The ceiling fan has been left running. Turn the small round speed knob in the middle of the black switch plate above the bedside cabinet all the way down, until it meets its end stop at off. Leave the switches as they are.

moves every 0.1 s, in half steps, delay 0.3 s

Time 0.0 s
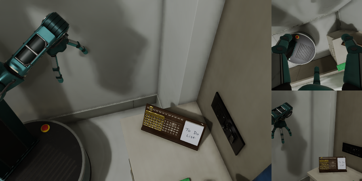C554 R428688421508599512582500443148t500416653i573542653m427542653e390648361

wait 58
R520496491504506495500t500502500i498499500m502499500
R545490483509514492500t500508500i494496500m506496500
R568484473514522486500t500512500i490494500m510494500
R581482468517526483500t500510500i490495500m510495500
R586480464517528483500t500508500i491495500m509495500
R587478463517530483500t500505500i491495500m509495500
R588476461518530481500t500505500i491495500m509495500
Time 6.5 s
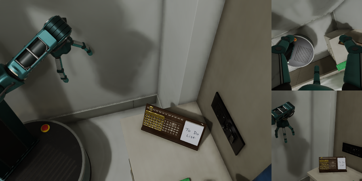C554 R438686417517597518575499434131t500426653i564537653m436537653e389648359

R588476461518528481500t500506500i491495500m509495500
R588476461518528481500t500507500i491495500m509495500
R590476460516528480500t500508500i490494500m510494500
R588476458516528480500t500508500i490494500m510494500
R588474458516528480500t500508499i491495498m509495498
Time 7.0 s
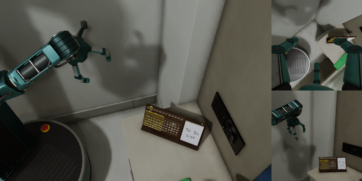C554 R463679407539588527554501416101t500437653i549528653m451528653e391648357

R589472457518530478500t500508500i496497500m504497500
R591470455518530478500t500508500i497499499m503499499
R589472454518528481500t500501500i498499499m502499499
R588472455518528481500t500508499i487492496m513492496
R588470455516528480500t500502500i500500499m500500499
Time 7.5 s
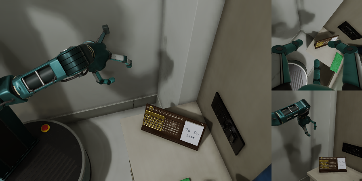C554 R485673397558577527534507406077t500449653i539522652m461522652e395648355

R585470456516528480500t500505499i503502501m497502501
R573474461515524481500t500502499
R555482470511518486500
R531490484506512492500
hold
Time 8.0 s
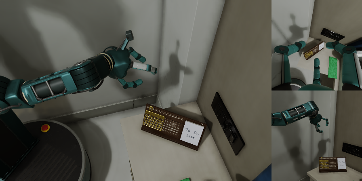C554 R507665385576562521513518402068t500456652i536521651m464521651e402646353

R500500500
hold
hold
hold
hold
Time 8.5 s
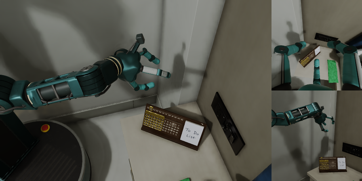C554 R513663382580557518507521403069t500457651i537521652m463521652e403646353

hold
hold
hold
hold
hold
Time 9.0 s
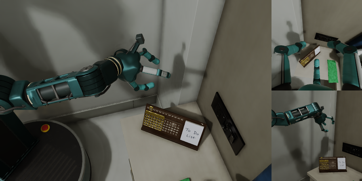C554 R513663382580557518507521403069t500457651i537521652m463521652e403646353

hold
R500498500
hold
Re503506500
hold
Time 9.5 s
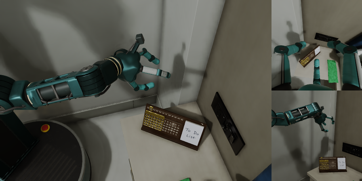C554 R513663382580557518507521403069t500457651i537521652m463521652e403646353

Re503514500
Re504514501
Re506518499
Re506518499
Re506520499
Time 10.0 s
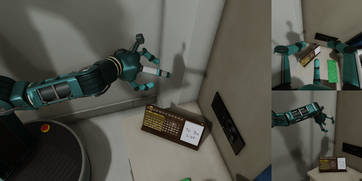C554 R513663382580557518507521403069t500457651i537521652m463521652e404648353

R500498500e507522501
Re508524499
Re510526500
Re510528500
Re513528500
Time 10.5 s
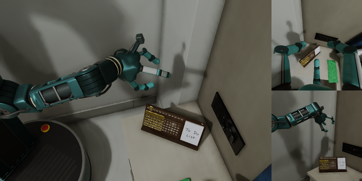C554 R513663382580557518507521403069t500457651i537521652m463521652e405653353

Re513530500
Re516532500
Re516534500
Re518534500
Re520534501
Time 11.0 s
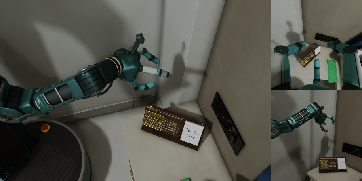C554 R513663382580557518507521403069t500457651i537521652m463521652e408661353

Re523534501
Re523534501
Re526534500
Re526534500
Re528532500
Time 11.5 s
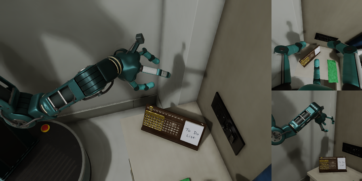C554 R513663382580557518507521403069t500457651i537521652m463521652e413670354

Re528530500
Re528530500
Re528528500
Re528528500
Re530526501
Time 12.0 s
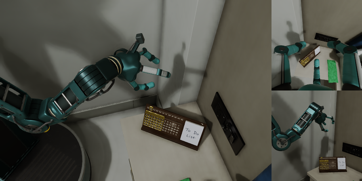C554 R513662382580557518507521403069t500457651i537521652m463521652e420678354

Re531526500
Re533524501
Re533524501
Re533522501
Re533520501
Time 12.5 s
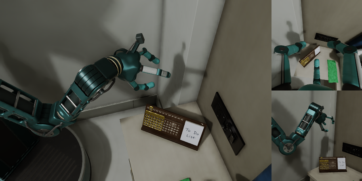C554 R513663382580557518507521403069t500457651i537521652m463521652e427685354

Re533518501
Re531518500
Re531516500
Re531516500
Re531514500
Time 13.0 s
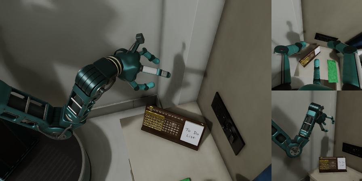C554 R513662382580557518507521403069t500457651i537521652m463521652e436691354

Re531514500
Re531512500
Re530512501
Re528510500
Re528510500
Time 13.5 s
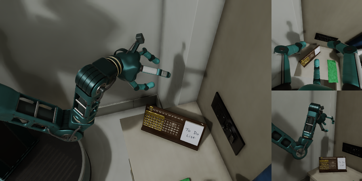C554 R513662382580557518507521403069t500457651i537521652m463521652e443694354

Re528510500
Re528508500
R500500500e523506501
Re518506500
Re516504500
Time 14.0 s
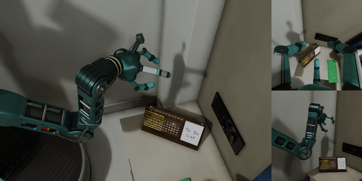C554 R513663382580557518507521403069t500457651i537521652m463521652e451697354

R500502500e516504500
Re513504500
Re511504499
Re511502499
Re510504500
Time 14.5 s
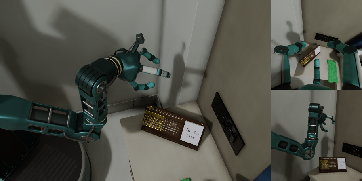C554 R513663382580557518507521403069t500457651i537521652m463521652e455698354

hold
Re506502499
hold
R500502500e506502499
hold
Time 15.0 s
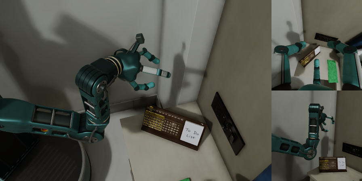C554 R513662382580557518507521403069t500457651i537521652m463521652e457698354

hold
hold
hold
hold
hold
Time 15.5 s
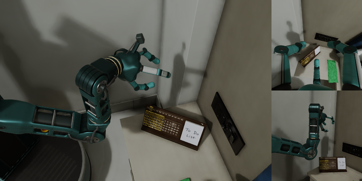C554 R513663382580557518507521403069t500457651i537521652m463521652e458698354

hold
R500504500
R500510500e501512498
R500522500e501522498
R500534500e501532498
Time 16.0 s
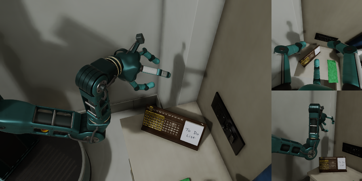C554 R513663382580557518507521403069t500457651i537521652m463521652e458699354

R500542500e498542499
R500552500e496552499
R500552500e496552499
R500546500e498546499
R500542500e501542498
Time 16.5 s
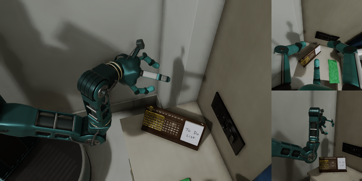C554 R513671382580557518507521403069t500457651i537521652m463521652e458708354

R500542500e501542498
R500544500e500544500
R500542500e501542498
R500546500e500546500
R500544500e501544498
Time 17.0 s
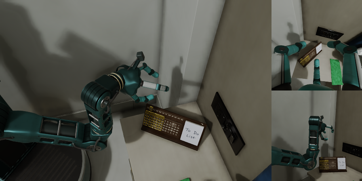C554 R513684382580557518507521403069t500457651i537521652m463521652e457720354

R500544500e500544500
R500544500e500544500
R500544500e500544500
R500546500e500546500
R500546500e500546500
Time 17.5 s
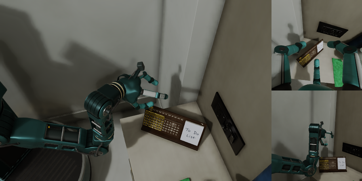C554 R513695382580557518507521403069t500457651i537521652m463521652e457731354

R500544500e501544498
R500544500e501546498
R500544500e501544498
R500540500e503540500
R500528500e506530499
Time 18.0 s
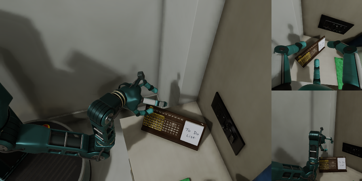C554 R513706382580557518507521403069t500457651i537521652m463521652e457743354

R500516500
hold
hold
hold
hold
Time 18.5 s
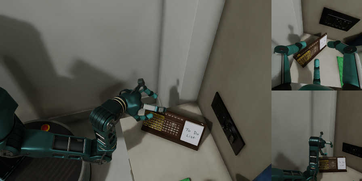C554 R513713382580557518507521403069t500457651i537521652m463521652e458749354

hold
hold
hold
hold
hold
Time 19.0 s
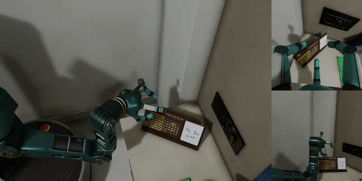C554 R513713382580557518507521403069t500457651i537521652m463521652e458749354

hold
hold
hold
R517506483507500495500t500502497i499499497m501499497
R536514465513502490500t500506492i494496490m506496490
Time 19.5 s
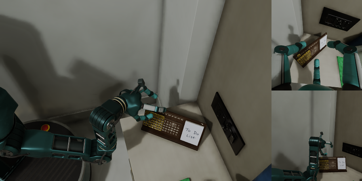C554 R513713382580557518507521403069t500457651i537521652m463521652e458749354

R557522449521506486500t500511488i490494486m510494486
R570524443525506482500t500511489i491495489m509495489
R574524441528506479500t500508493i491495494m509495494
R571522447529508477500t500504497i492495498m508495498
R569520456529508477500t500502499i495497499m505497499
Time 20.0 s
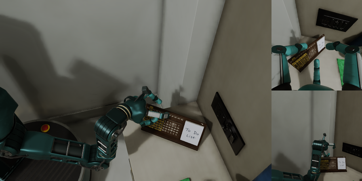C554 R524716374585547523507533406046t500468639i527516638m473516638e454757346

R567518465529508477500t500503500i496497500m504497500
R565516471529508477500t500506500i497498500m503498500
R563512479529508477500t500503499i498499499m502499499
R561512488529508477500t500509495i490494493m510494493
R556508494528508479500t500503500i499500500m501500500
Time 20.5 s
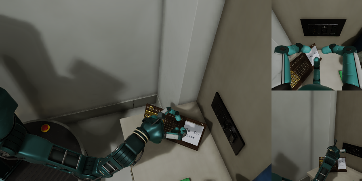C554 R540720364593526526509552415031t500474637i519511636m481511636e447766341

R547506499525506482500t500503499i495497498m505497498
R534504502520506485500t500498503i504502504m496502504
R519502502
Ri504502502m496502502
R500498500501500498500
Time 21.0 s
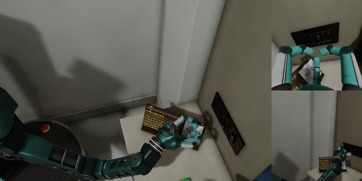C554 R554722361597503524515569429017t500481635i514508634m486508634e446768343

hold
hold
hold
hold
hold
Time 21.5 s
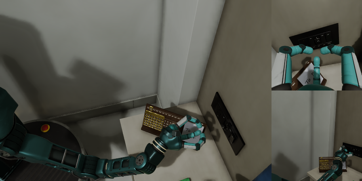C554 R556722361597500523516571431024t500479637i517510636m483510636e446768344

hold
hold
hold
hold
hold
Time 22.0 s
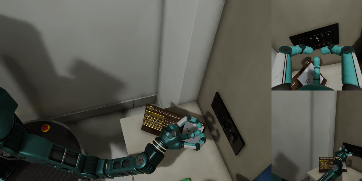C554 R556722361597500523516571431024t500479637i517510636m483510636e446768344

hold
hold
hold
R530500504
R559502510498498499500
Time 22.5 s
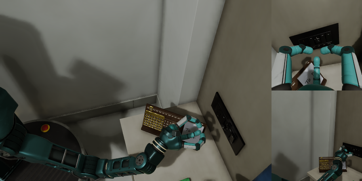C554 R556722361597500523516571431024t500479637i517510636m483510636e446768344

R577502513
R574502514499498502500
R561500514
R547500512
R532502508500500500500
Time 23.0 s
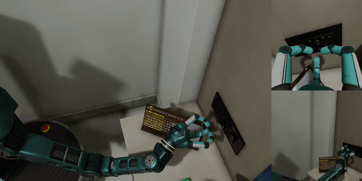C554 R567722363597500524518570431024t500479637i517510636m483510636e454756344

R522500505
R514500501
R509500502
hold
hold
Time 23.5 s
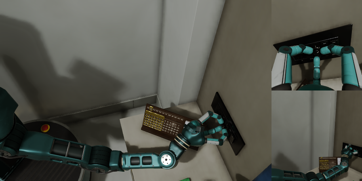C554 R577723366597500525518570431024t500479637i517510636m483510636e460745345

hold
Rt500506499i496498500m504498500
hold
Rt500505500i496498500m504498500
Rt500499500i496497500m504498500
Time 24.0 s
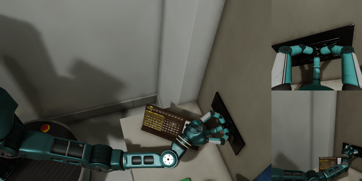C554 R578722366597500525517570431024t500479637i517510636m483510636e460744346

Rt500503497i495497496m505497496
Rt500511492i485492488m515492488
Rt500518486i478487478m522487478
Rt500518486i477487477m523487477
Rt500516488i480488481m521488481
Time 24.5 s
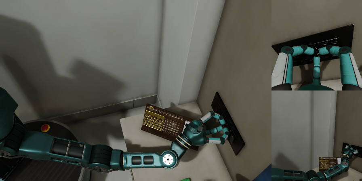C554 R578723366597500525517570431015t500484636i513508636m487508636e460744346

R498500499t500515489i481489484m520488483
R496500499
R496500499i480488483
R496500499t500515488i480488481m520488481
Rt500516487i479488480m521487479
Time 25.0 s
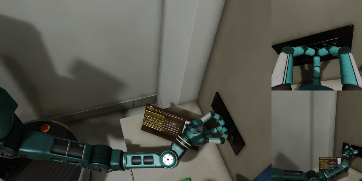C554 R578722366597500525517570431011t500486635i512507634m488507635e460745345

hold
Ri478487479m522487478
hold
hold
hold
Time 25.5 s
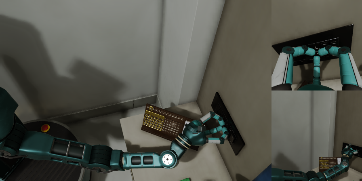C554 R577722366597500525517570431011t500486635i512507635m488507635e459745345

R496500499479500494500
R496500499453500488500
R496500499427500482500
R497500500410500478500
R497500500401498476500
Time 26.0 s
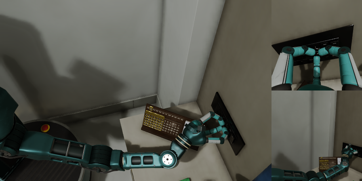C554 R577722366597500524519563425011t500486635i512507635m488507635e460744345

R497500500399498475500
R497500500399498475500
R497500500398500473500
R497502500397500475500
R497500500397500475500
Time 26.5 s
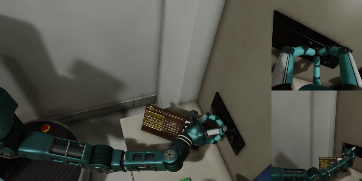C554 R577722366597499525524478405011t500486635i512507635m488507635e462736343

R497502500398500476500
R497502500399500475500
R497502500399500475500
R498502499398500473500
R497502497398500473500
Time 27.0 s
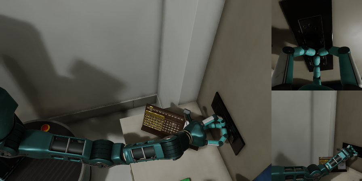C554 R577722366597500525512413451011t500486635i512507635m488507635e463734348

R497502497398502473500
R498502499399502475500
R498502499401502476500
R496500499418502480500
R497500497442502486500
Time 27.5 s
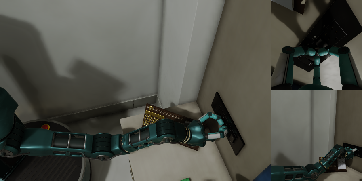C554 R577722366597499525490407536011t500486635i512507635m488507635e462739357

R497500497471500492500
hold
hold
hold
Ri478487478m522486478
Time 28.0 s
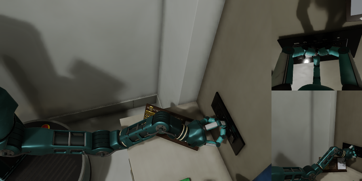C554 R577722366597500525480440577011t500486635i512507635m488507635e460743360

Rm522486478
R500500500500500500500m522486477
Ri478487477m522486477
Rm521486477
Rm521486477
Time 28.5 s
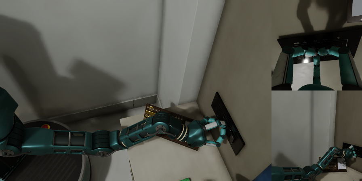C554 R577722366597500525480439577011t500486635i512507635m488507635e460743360

Rt500510493i486491488m514491488
Rt500502499i497498498m503498498
Rt500499500i501500500m499500500
Rt500498500
Rt500498500i501501500m498501500
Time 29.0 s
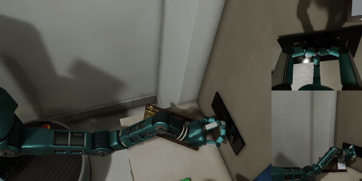C554 R577722366597500525480439577011t500486635i512507636m488507635e460743360

Rt500497500i502501500m498501500
Rt500496500i504502500m496502500
R500498500t500498500
Rt500499500
hold
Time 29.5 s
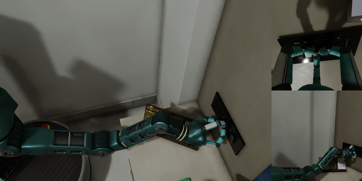C554 R577722366597500525480439577017t500482635i514508636m486508636e460744360

R496500499t500496501i503502501m497502501
R485500496
R466502491497500500500t500496501i504502501m496502501
R441502483t500492500i507504500m493504500
R418502477t500490501i509505501m491505501
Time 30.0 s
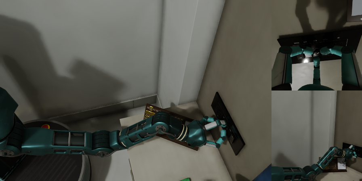C554 R577722366597500525480439577026t500479636i518510636m482511636e460745360

R402500474
R399500475t500496501
R410500478m498501501
R433500481
R465500489
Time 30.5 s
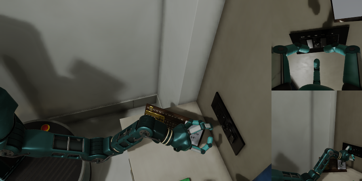C554 R558722361597500525480440578047t500468637i527516637m473516637e452760357

hold
hold
hold
hold
hold
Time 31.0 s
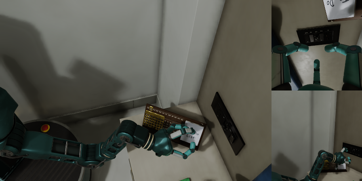C554 R547723358597500525480440578050t500467637i528516637m471517638e448765356

hold
hold
hold
hold
hold
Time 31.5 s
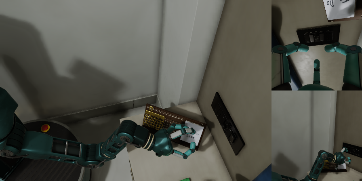C554 R547723358597500525480440578050t500467637i528516637m471517638e448765356

hold
hold
hold
hold
hold
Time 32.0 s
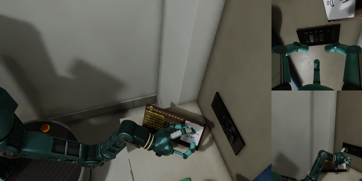C554 R547723358597500525480440578050t500467637i528516637m471517638e448765356

hold
hold
hold
hold
hold
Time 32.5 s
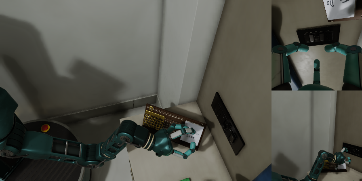C554 R547723358597500525480440578050t500467637i528516637m471517638e448765356

hold
hold
hold
hold
hold
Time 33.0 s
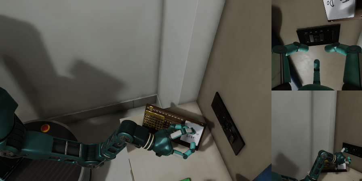C554 R547723358597500525480440578050t500467637i528516637m471517638e448765356

hold
hold
hold
hold
hold
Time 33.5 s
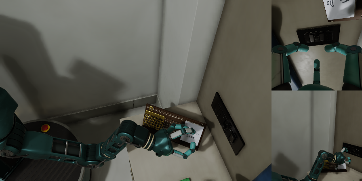C554 R547723358597500525480440578050t500467637i528516637m471517638e448765356

done
